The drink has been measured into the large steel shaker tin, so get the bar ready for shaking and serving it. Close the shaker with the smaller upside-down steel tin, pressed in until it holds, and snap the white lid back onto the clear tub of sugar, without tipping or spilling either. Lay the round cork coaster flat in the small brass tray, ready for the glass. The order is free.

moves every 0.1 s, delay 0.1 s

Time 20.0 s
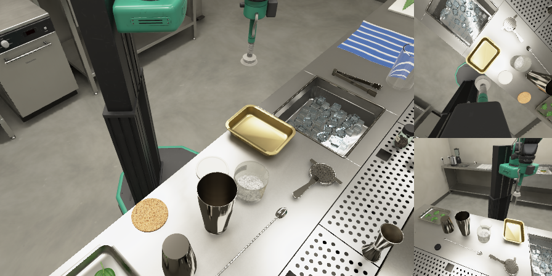C549 R526619425500600500504500400040e480498462

hold
R495503495500502500500
R488509487500505500500
R479517477500509500500
R471523468500513500500
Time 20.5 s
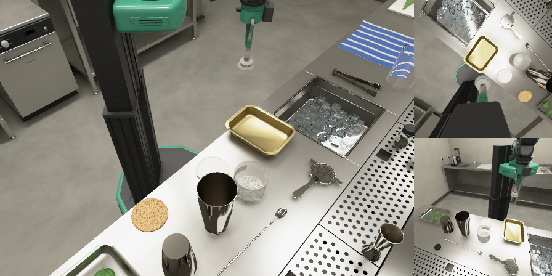C549 R523622421500600500500500400040e480498460

R467526464500515500500
R465527462499515500500
R465527462499515500500
R465527462499514500500
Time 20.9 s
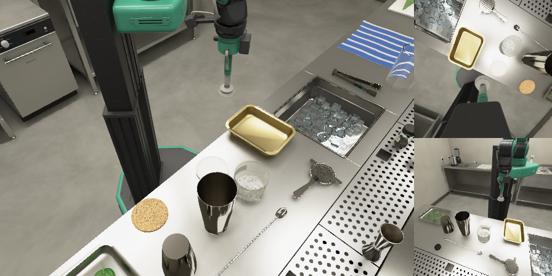C549 R509633406500600501479501402040e480503449

R464528462499514501500
R465527463499513501500
R465527463499513501500
R466527463499512500500
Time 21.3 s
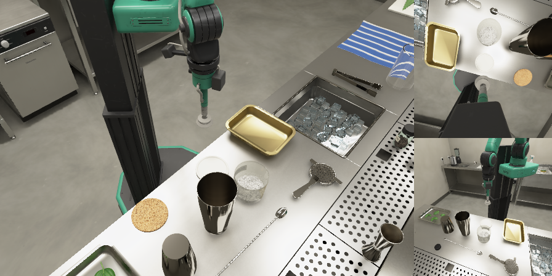C549 R495644390500600501460501408040e478511435

R466527463499511500500
R465527463499510501500
R465527463499510501500
R465526463498509501500
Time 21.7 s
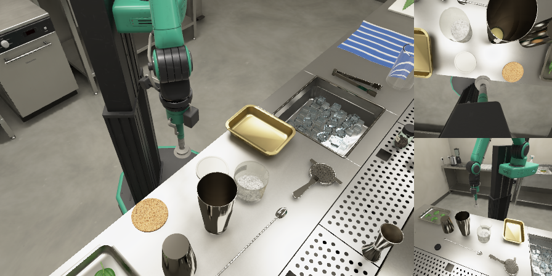C549 R481656374500600502446501416040e472522421

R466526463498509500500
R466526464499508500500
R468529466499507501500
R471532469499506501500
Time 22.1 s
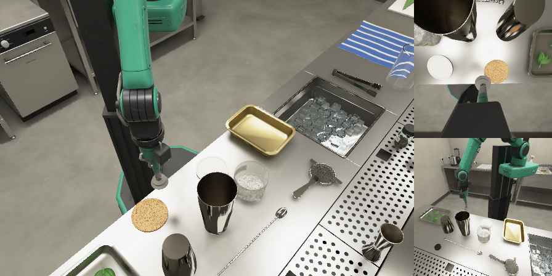C549 R467667358501600501436502423040e464536410

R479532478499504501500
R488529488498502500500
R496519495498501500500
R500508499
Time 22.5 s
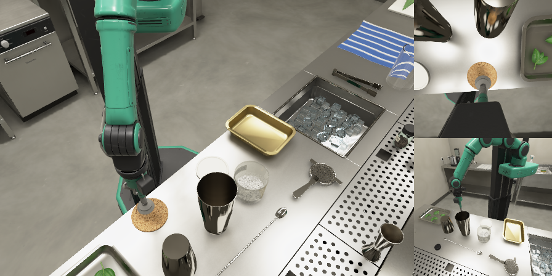C549 R459680349501600501432501427040e459552404

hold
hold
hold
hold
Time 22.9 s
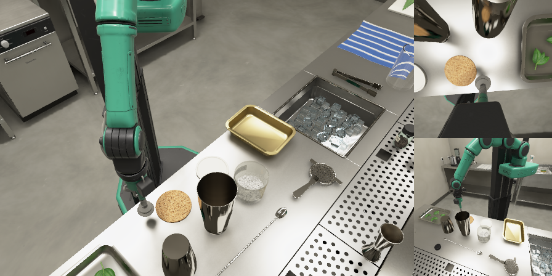C549 R459681349500600500432500427040e458554403

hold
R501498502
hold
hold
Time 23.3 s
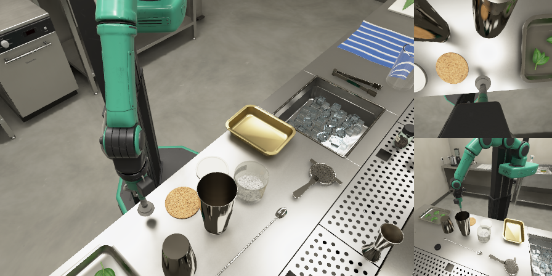C549 R459681349500600500432500427040e458554403

hold
R511499506500506500500
R522499510500512500500
R531498514500517500500
R534498516500519500500
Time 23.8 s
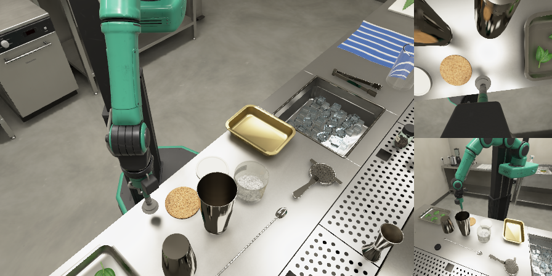C549 R463681351500600500426500433040e461552404

R536498517500519500500
R535500516500519500500
R526508512500520500500
R517517509500520500500
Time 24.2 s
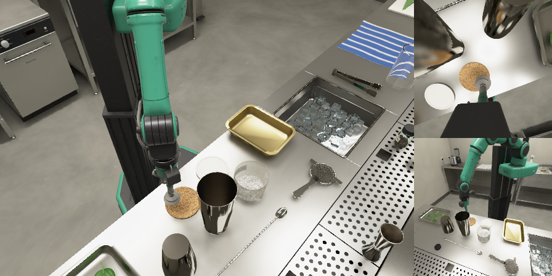C549 R477680358500600500411500455040e470549406

R508520505500517500500
R503518502500514499500
R500510500500508499500
hold
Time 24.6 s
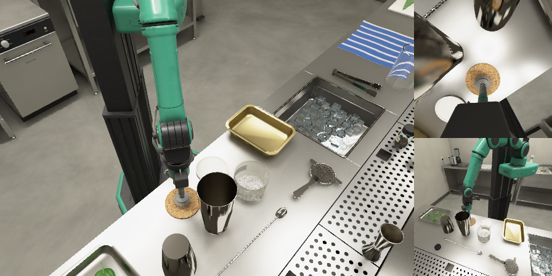C549 R482688360500600500402500478040e473554405

hold
R500499501500500500460
hold
hold
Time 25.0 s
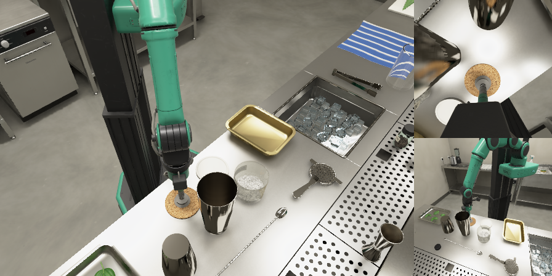C549 R482689360500600500402500481040e473555405

hold
hold
hold
hold
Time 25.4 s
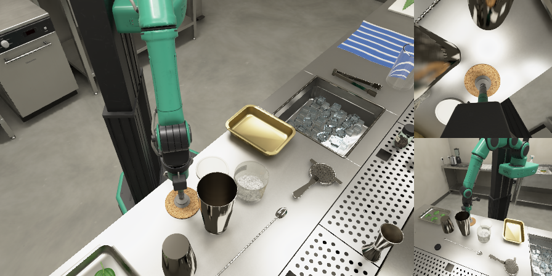C549 R482689360500600500402500481000e472555405

hold
R500502501500500500530
R500504501500500500495
R500503501500500500495
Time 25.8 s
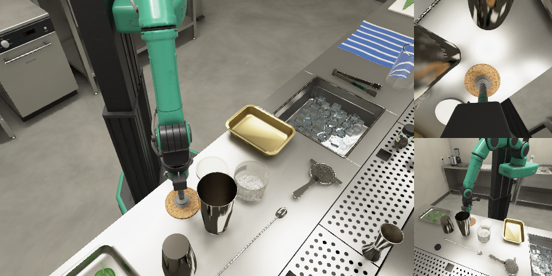C549 R482689360500600500402500481000e472556405

R501503501500500500495
hold
hold
R502490501500503500500
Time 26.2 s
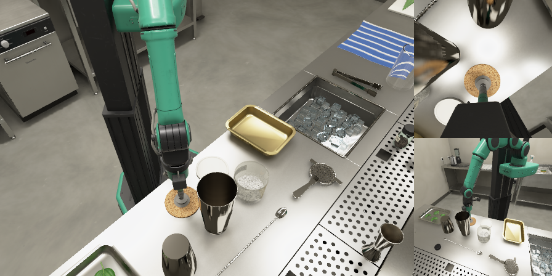C549 R481689361500600500402500481000e473556405

R503477506500507500500
R509464515500511500500
R515462527501512500500
R524469536501511500500
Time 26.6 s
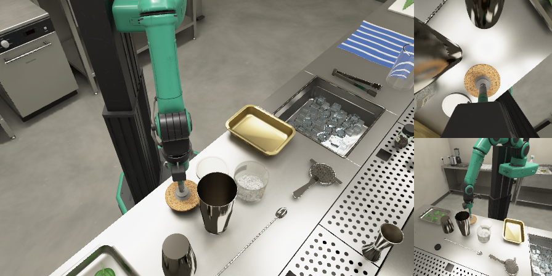C549 R483681364500600500401500490000e473547407

R531482542501508500500
R536490542501506500500
R540492540501504500500
R542493539501503500500
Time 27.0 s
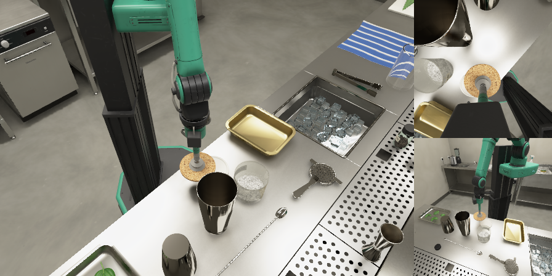C549 R494671381500600499400500502000e481534416

R541493537501503500500
R535494529
R526496520
R514498510
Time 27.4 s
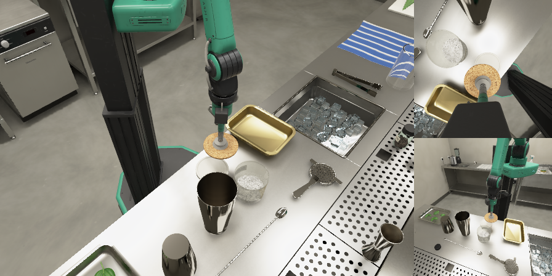C549 R509668396499600499400499506000e491529425

hold
hold
hold
R502501499
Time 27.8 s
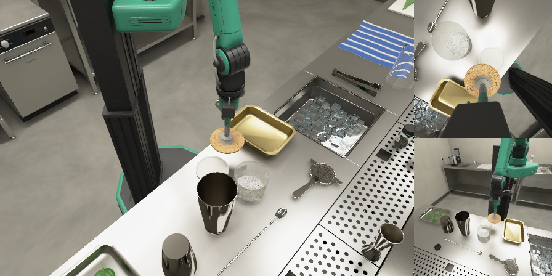C549 R512667399500600500400500507000e493528427

hold
R506501503
R512501509500501500500
R522502517
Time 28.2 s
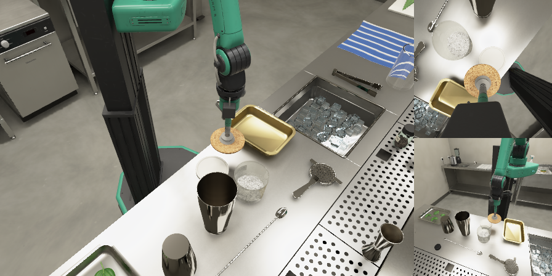C549 R513668399500600500400500507000e494528427

R531504525501501500500
R537505531501501500500
R539504533
R539506532500502499500
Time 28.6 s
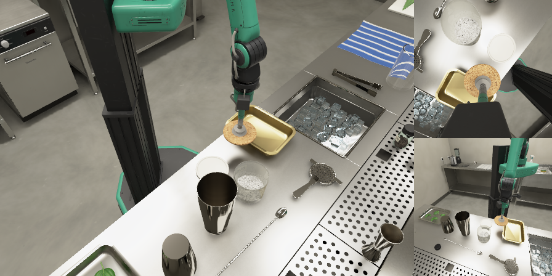C549 R524669409499600500400499508000e502529433

R537511530
R529521524501504499500
R518531514501508499500
R508535506501510499500
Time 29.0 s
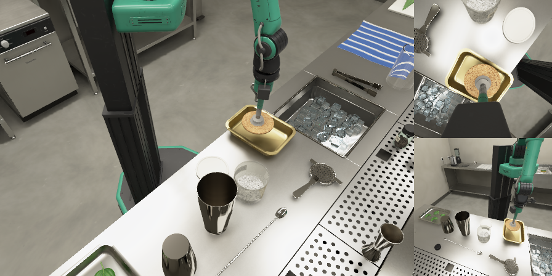C549 R538673422499600500401499512000e512533441

R503531501500509499500
R502524499500507499500
R501518499500506500500
R501512499500504500500
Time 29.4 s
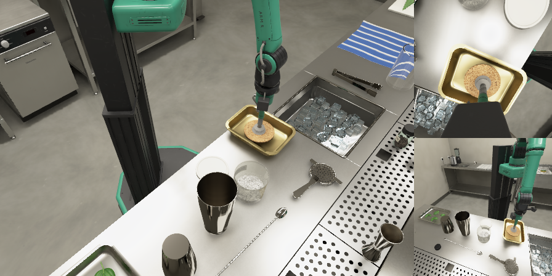C549 R540686424500600501403500524000e516544439

hold
R500504500
hold
hold
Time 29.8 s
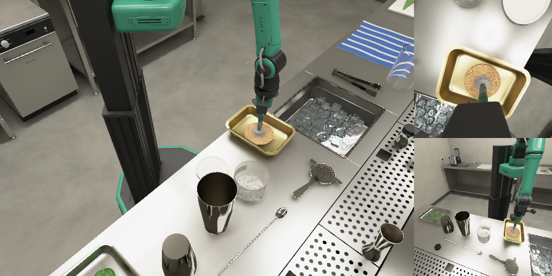C549 R540688424500600500404500527000e517546439

R500504500500500500530
hold
hold
hold
hold
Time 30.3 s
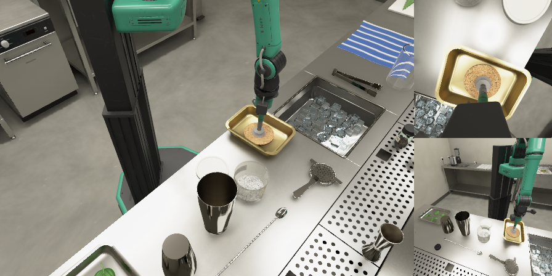C549 R540689424500600500404500528040e517547439

hold
R499492500500498500500
R499481500500495499500
R497467498499492498500
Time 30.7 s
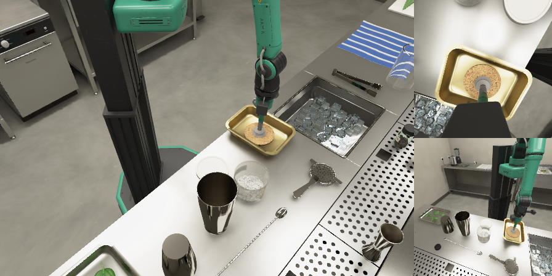C549 R540688424500600500404500527040e517546439

R493455494498491498500
R483457486497493498500
R469471474497497498500
R458489466498500499500
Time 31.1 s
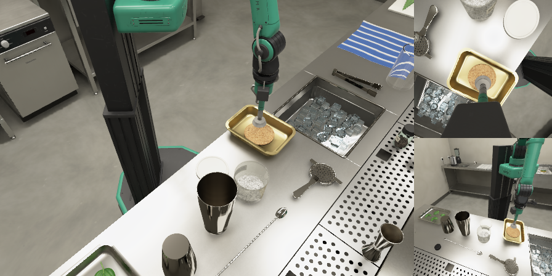C549 R538673421504600498401504516040e510531441

R455500461497502499500
R455505461497503499500
R456507462496503499500
R457509462496502500500
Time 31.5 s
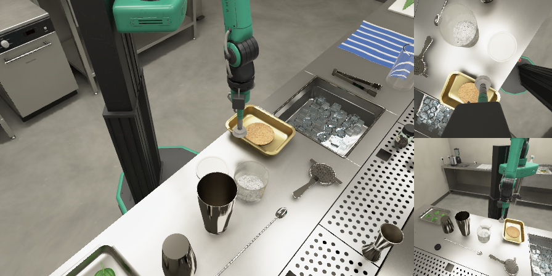C549 R520671406506600494402507517040e498529432

R458513465495501501500
R467518470496500501500
R480522480497498500500
R491518489497497500500
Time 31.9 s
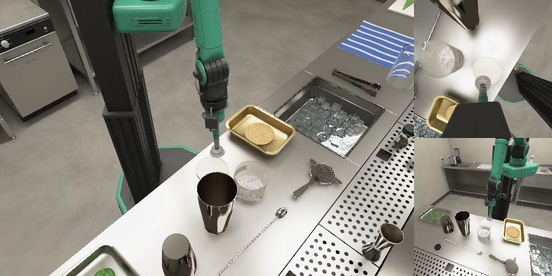C549 R505676391506599489402508519040e488533422

R496509497
hold
hold
hold
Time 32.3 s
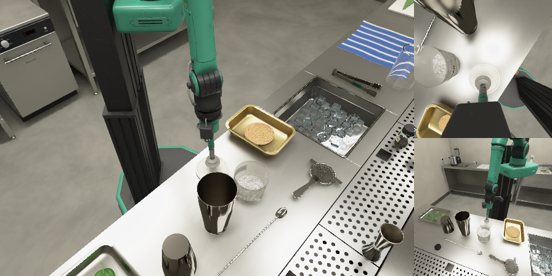C549 R503681388507599487402509516040e487538419

hold
hold
R500500500
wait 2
R500499500
hold
R500501500
R499508501
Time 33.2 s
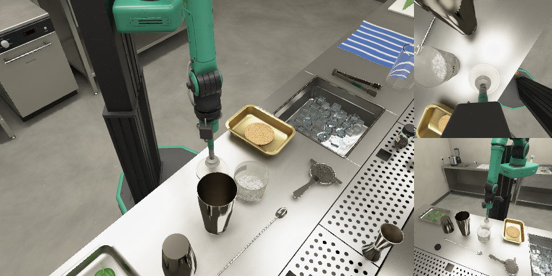C549 R502681388507599487402509516040e487538419

R499516501
R500519500
R501517498
R501511499
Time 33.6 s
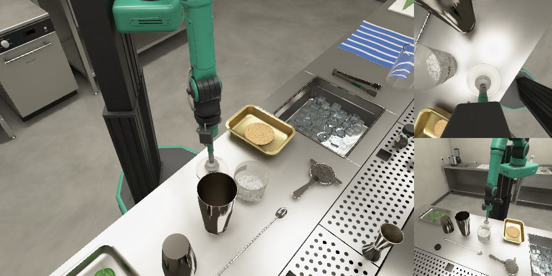C549 R502686388507599487402509516040e488543417

Re502502495
hold
R500500502500500500460
hold
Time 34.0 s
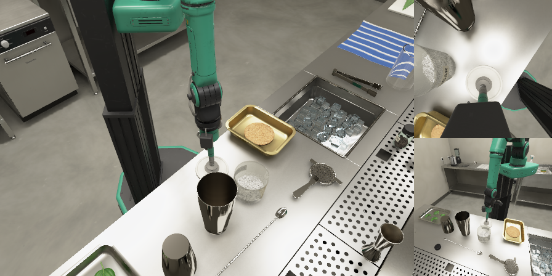C549 R502689387507599487402509516040e488545416

hold
hold
hold
hold
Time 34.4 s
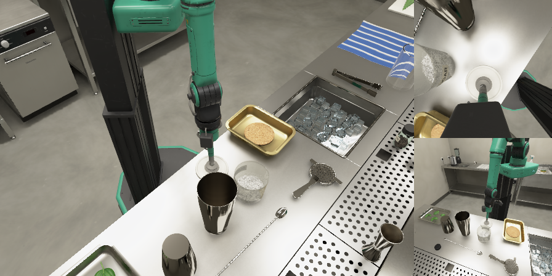C549 R502689388506599487402509516000e488545416

hold
hold
hold
hold
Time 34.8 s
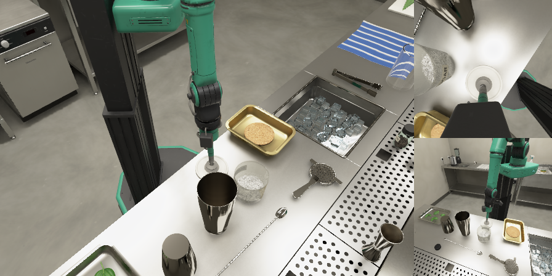C549 R502689388507599487402509516000e488545416

R501500499
hold
R501500499
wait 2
R501491500
R501481500
R501468499501499500500
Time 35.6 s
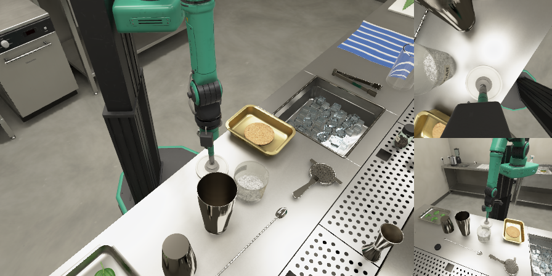C549 R503687387507599487402509516000e488544416

R501459499
R502455498
R501457499501500501500
R501466500
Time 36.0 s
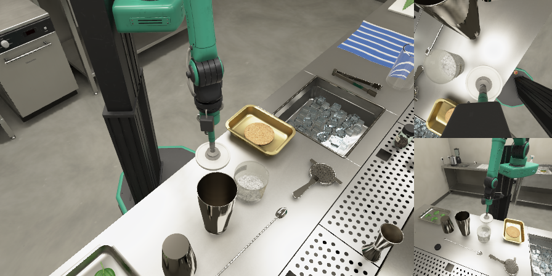C549 R503670387507599487402509515000e486531422

R501476499
R501488499
R501496499
hold
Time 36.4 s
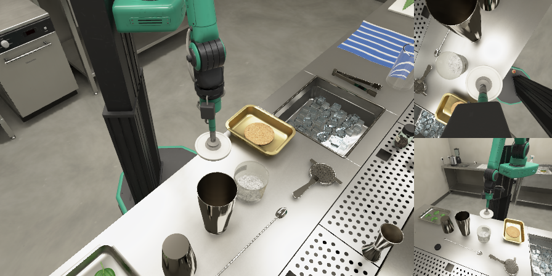C549 R503661387506599488401508515000e483523427

hold
R509501494499499499500
R519501487498497498500
R531502479496495498500
R539502473495494498500
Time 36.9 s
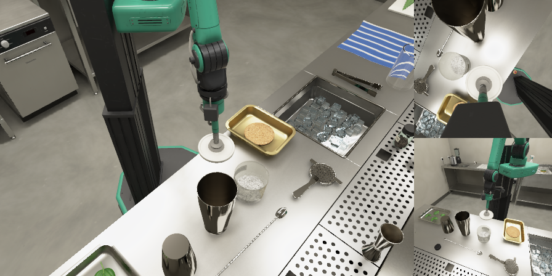C549 R506662385507599487401509513000e485524426

R542503472494494497500
R540503473494495497500
R531508480496496497500
R521512486497498497500
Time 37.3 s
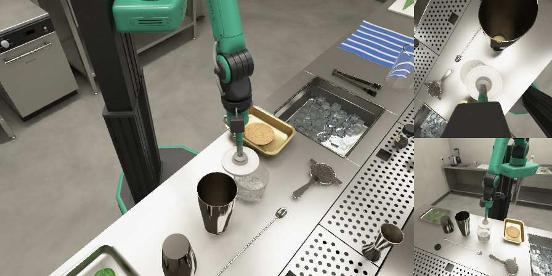C549 R523663374512598481401513505000e492530424

R511513492498499498500
R504510496
R503506496
R504503494
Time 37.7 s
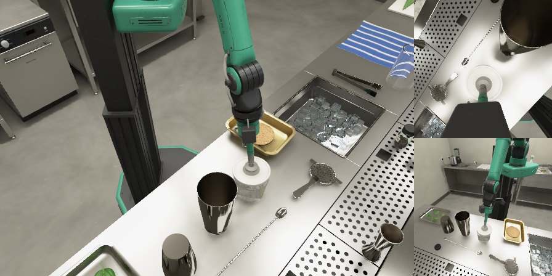C549 R529667370514597479401515502000e495536422

R504503494502500502500
R503504496505500503500
R501505498507500504500
R500505499507500504500
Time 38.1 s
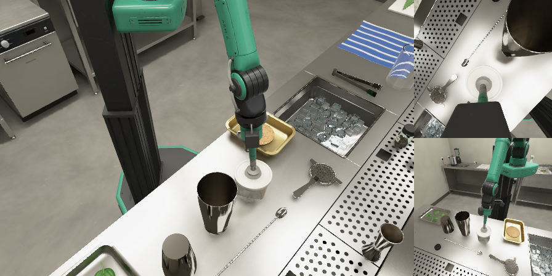C549 R530669369512598482401512503000e496539421

R500505500
R500505501
R500505501500500500500
hold
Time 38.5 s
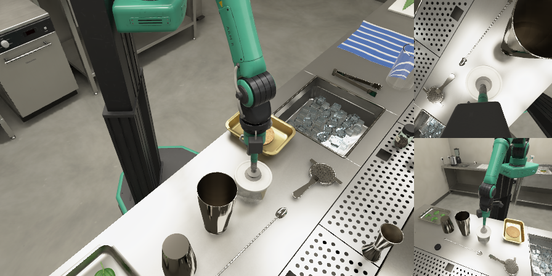C549 R530670368508599488400509503000e496542419

hold
R500509501
R500514501
R500518501
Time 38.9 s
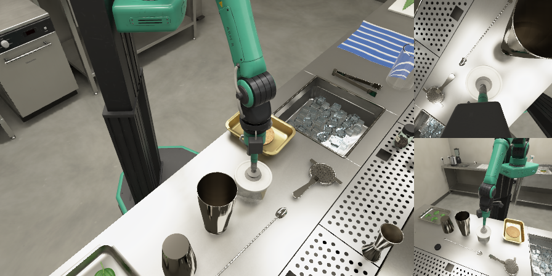C549 R530670368508599488400508503000e497542419

R500521501
hold
R500519502
R499511502
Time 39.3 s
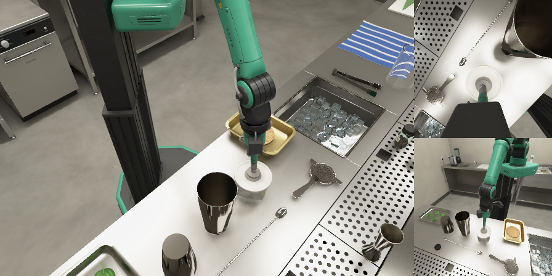C549 R530671368508599488400508503000e497544419

R499502502
R499496502
R499492502
R500491501
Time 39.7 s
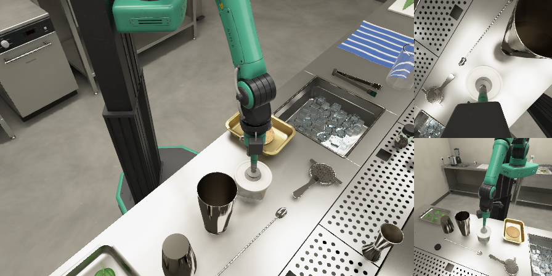C549 R530671369508599489400508503000e497542419

hold
hold
hold
R501503499
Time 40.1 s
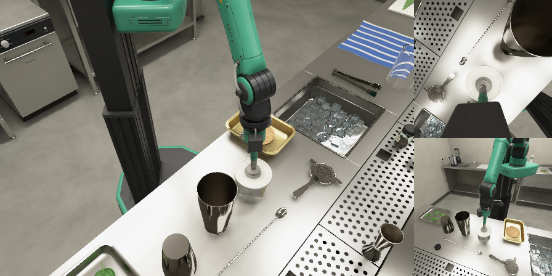C549 R530669369508599489400508503000e496540420

R500506499
R500506499
R500504499
R501502500
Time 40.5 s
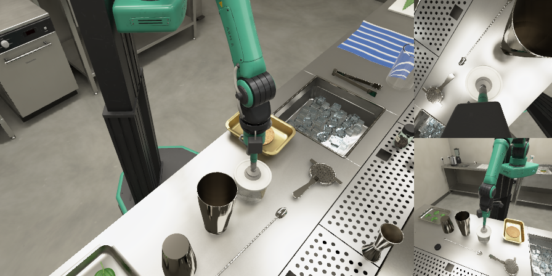C549 R530670369508599489400508503000e496542419

R500502501500500500530
hold
hold
hold
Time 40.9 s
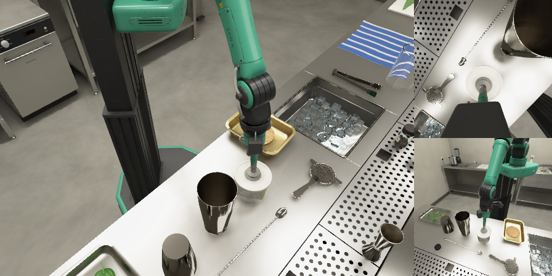C549 R530671369508599488400508503040e497542419

R500499500500499500500
R498490501500495501500
R496478500499491501500
R490465495498486501500
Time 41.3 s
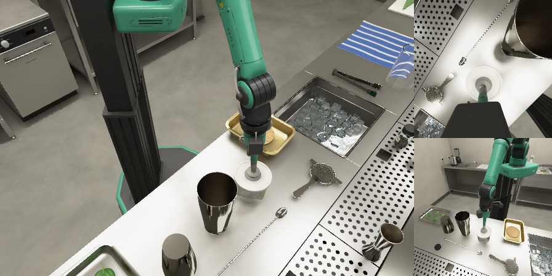C549 R530670369507599489400508501040e496541419

R484457489498483502500
R476459480498483503500
R471464474498484504500
R468469468498485504500
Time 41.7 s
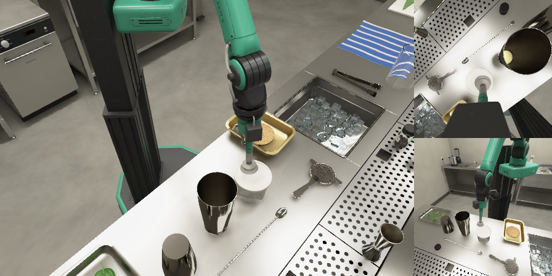C549 R524654364508599488402505479040e490531422

R468473466498485503500
R466477465498485503500
R465482465497485504500
R464488464497485505500
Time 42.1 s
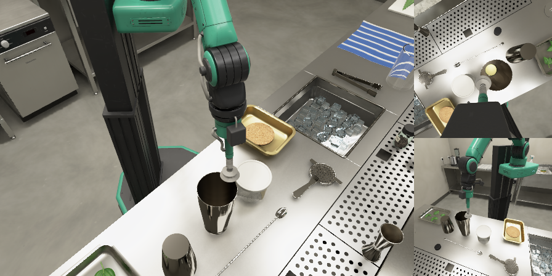C549 R511643349507599486409500458040e482528419

R463495463498485504500
R463502462498485504500
R464509462498485504500
R468516466498484505500
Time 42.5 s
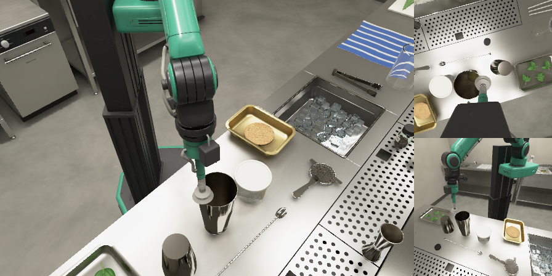C549 R496640333505599485421494439040e475535412

R472521469498484504500
R482522479498486503500
R490520488498489502500
R498512495498494502500
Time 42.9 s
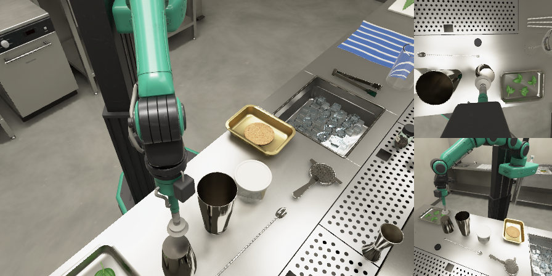C549 R484649320503599484437490423040e470551404

hold
hold
hold
hold
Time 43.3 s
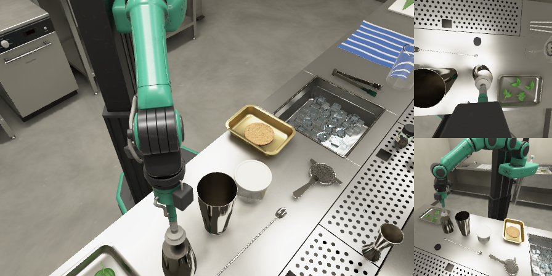C549 R484652318502599483441488420040e470554403

hold
R500499502
R500499503
hold
hold
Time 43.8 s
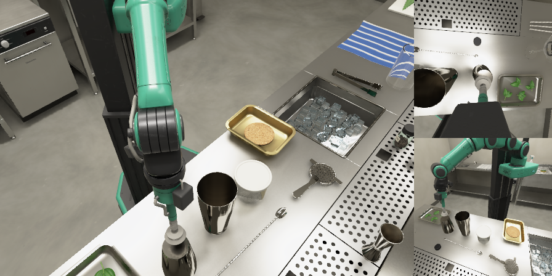C549 R484652319502598483441487420040e470554403

hold
R499506499
R498512497
R498516497
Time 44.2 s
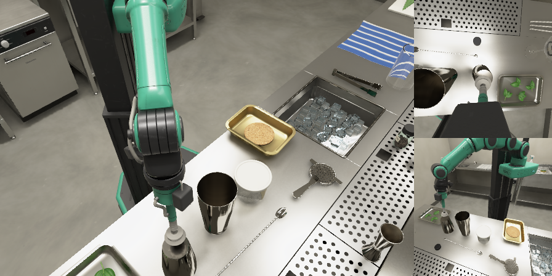C549 R483653318502599483441488420040e470555403

R499514497499501500500
R500514498
R501512498499500499500
R501507500
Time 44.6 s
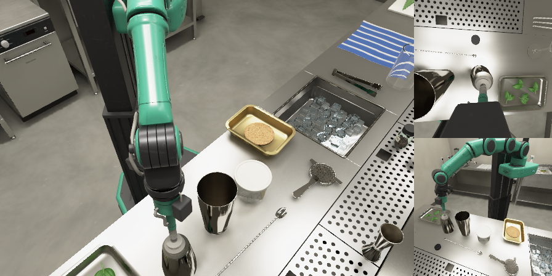C549 R483660317502598483440487421040e470561402

hold
hold
R500500501500500501460
hold
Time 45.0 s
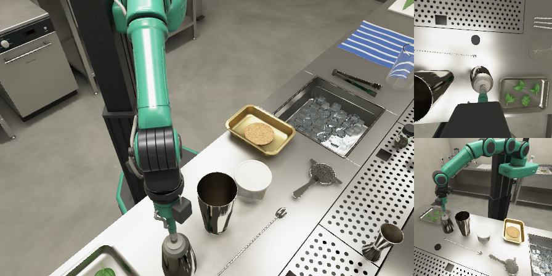C549 R483661317503598482440488421040e469563402

hold
hold
hold
hold
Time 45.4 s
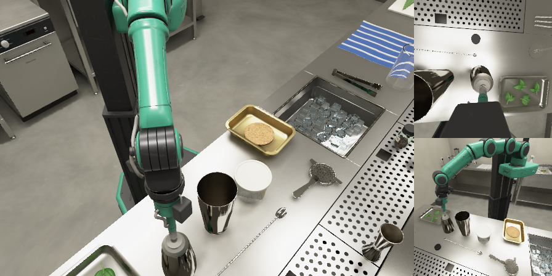C549 R483661317502598483441487421000e470564402

hold
hold
hold
hold
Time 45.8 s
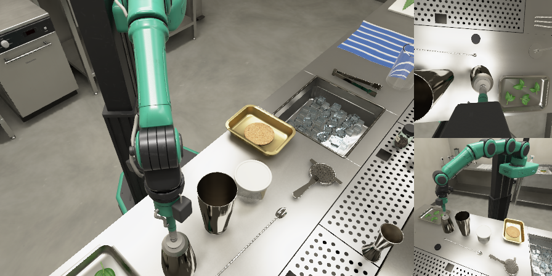C549 R483661317502598483441487421000e470565402

hold
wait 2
R502501496
hold
hold
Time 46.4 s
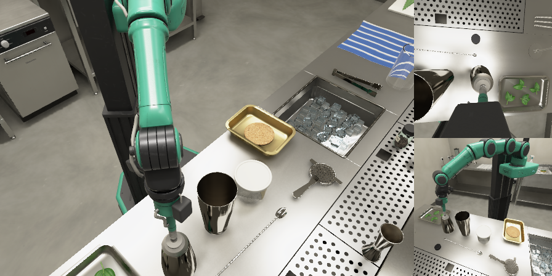C549 R483661317502598482441487421000e470565402

R501501497
hold
hold
R501490499498500499500
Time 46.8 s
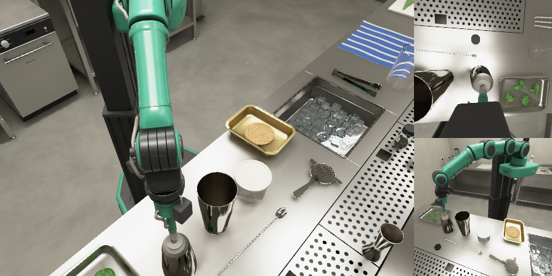C549 R483661317502598483441488421000e470567401

R500478501
R499462504497500500500
R498455509497501500500
R497448512496501500500
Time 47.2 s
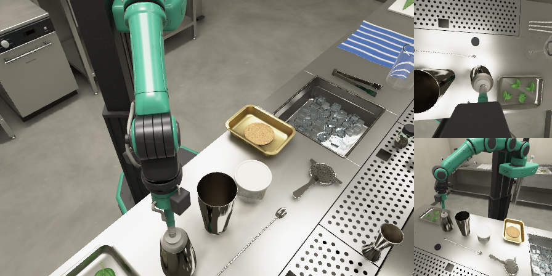C549 R482653318503598480441486421000e469555403

R496451516497500500500
R495452518497500500500
R494453520497501500500
R494453522497501500500
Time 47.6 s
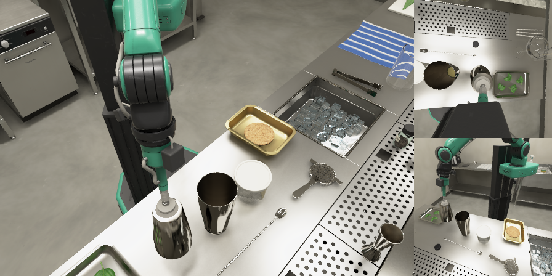C549 R480632324503597474440482422000e468532412

R494456521497501500500
R496465517498501500500
R497476511499501500500
R499488505
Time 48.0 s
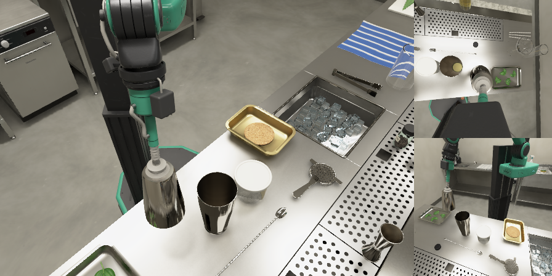C549 R477614334503595470439478424000e465516424

hold
hold
R502500498499500500500
hold
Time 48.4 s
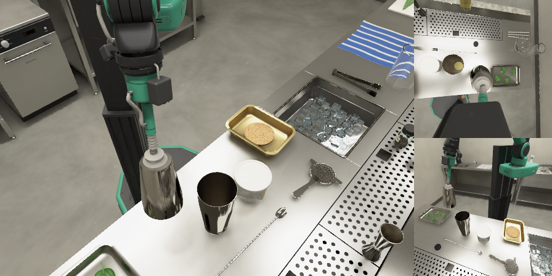C549 R476611335503595470438478424000e465514426

hold
R511500502499498500500
R522500506499495500500
R535500511499493500500
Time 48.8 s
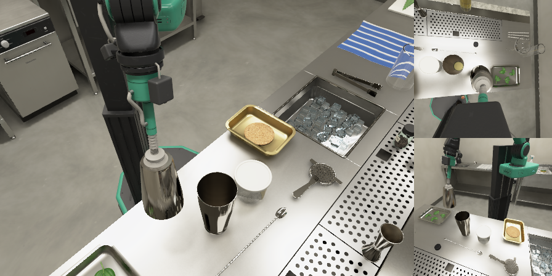C549 R478611336503595469439478424000e465513427

R542501515500491500500
R546501516500490500500
R545503516500490499500
R535507512500493499500
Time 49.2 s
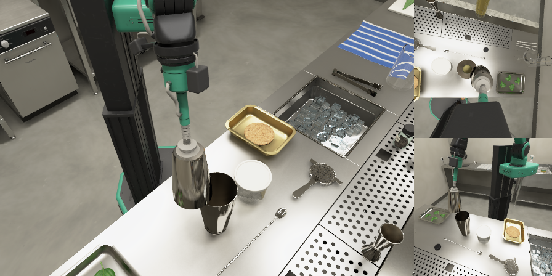C549 R493611342506595469449477417000e471511431

R524511508500495499500
R512514503
R505513501
R500507502
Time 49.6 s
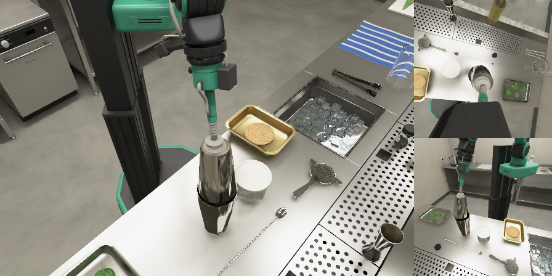C549 R504615347510595470455478414000e475512431

R499502504500500500500
R500501501504500501500
R502503495508500503500
R504505489510500503500
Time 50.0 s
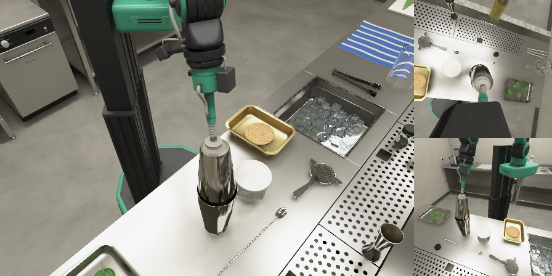C549 R503617348509596473455479413000e475512431

R505507488509500503500
R504507491505500502500
R503505495
R501504498
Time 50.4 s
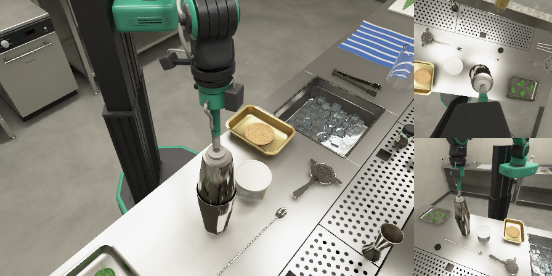C549 R505619344505599485456488411000e478520423

hold
hold
R501508498
R501513499
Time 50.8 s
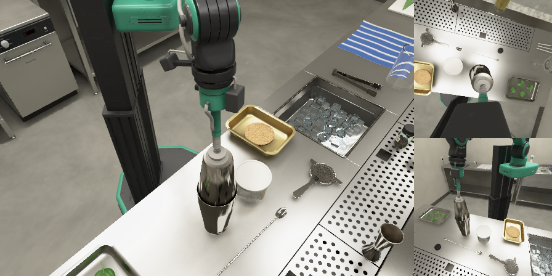C549 R505619344505599485456488411000e478521422

R501517499
R501520499
R501521500
R500519500
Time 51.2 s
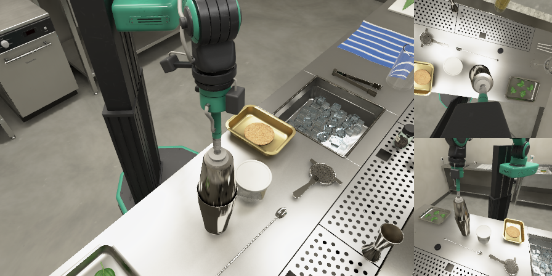C549 R505620344505599485456488411000e478522421

R500511500
R500502501
R501496501
R501491500
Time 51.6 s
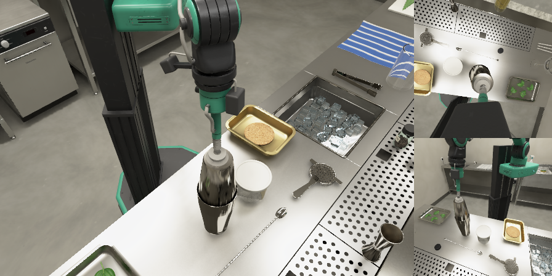C549 R505620344505599485456489411000e478522422

hold
hold
hold
R501498498
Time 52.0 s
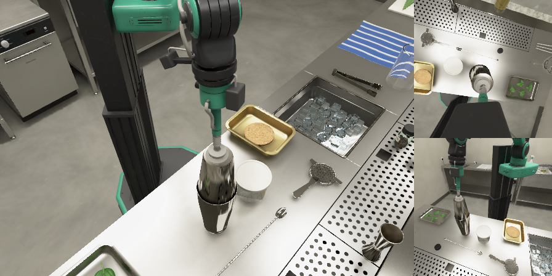C549 R505618344504599485456488411000e478520423

R501499498
R501502498
R501505499
R501506499
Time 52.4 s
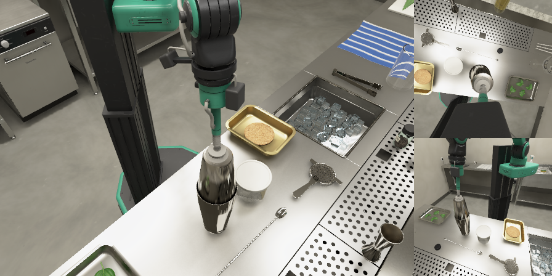C549 R505618344504599485456488411000e478520423

R501504499
R502502498
R502502498500500500530
hold
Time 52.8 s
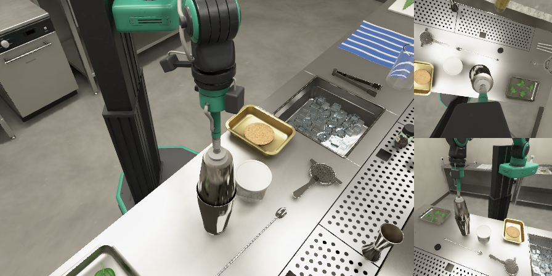C549 R505620344504599485456488411000e478521422

R501502499
hold
R500499502
R499490504
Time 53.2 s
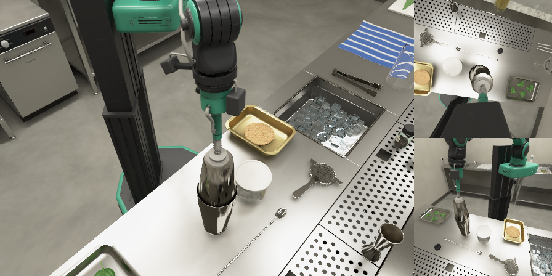C549 R505620343504599485456488411040e478521423

R499479507
R496469515
R493466525
R489473536
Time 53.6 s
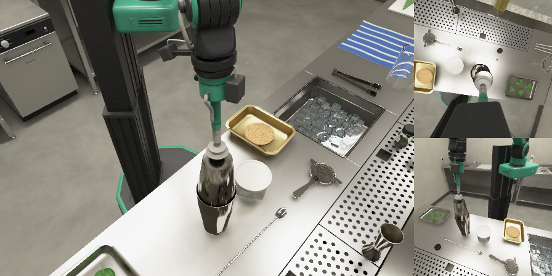C549 R504613346504599485456488411040e476516427

R487483542501500499500
R488491538
R492495527
R496498514
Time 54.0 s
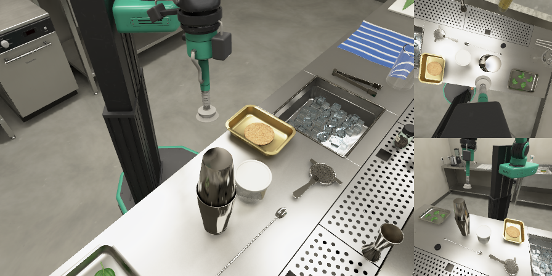C549 R499605361506599484456488411040e471505440

R500499504
hold
hold
hold
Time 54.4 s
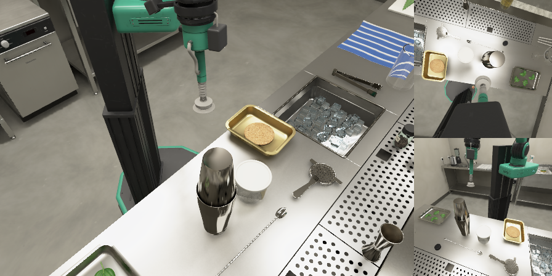C549 R498604364506599485456489411040e470503443

hold
R500499502
R499499503
hold
R500499501
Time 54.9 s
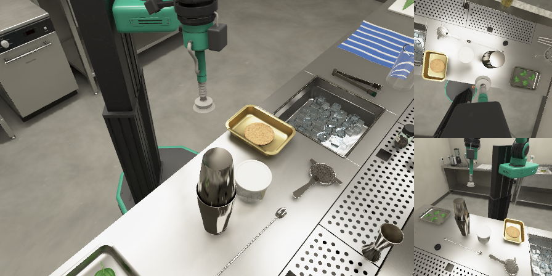C549 R498604365505599485456489411040e470503443

hold
hold
hold
hold
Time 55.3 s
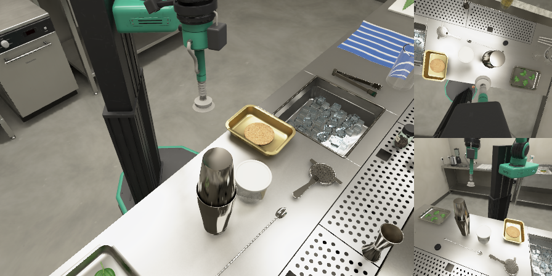C549 R498604365505599485456489411040e470503443

hold
hold
hold
hold
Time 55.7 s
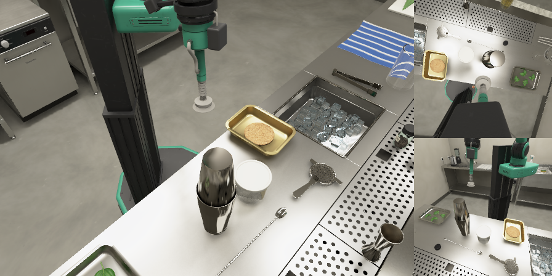C549 R498604365505599485456489411040e470503443

done
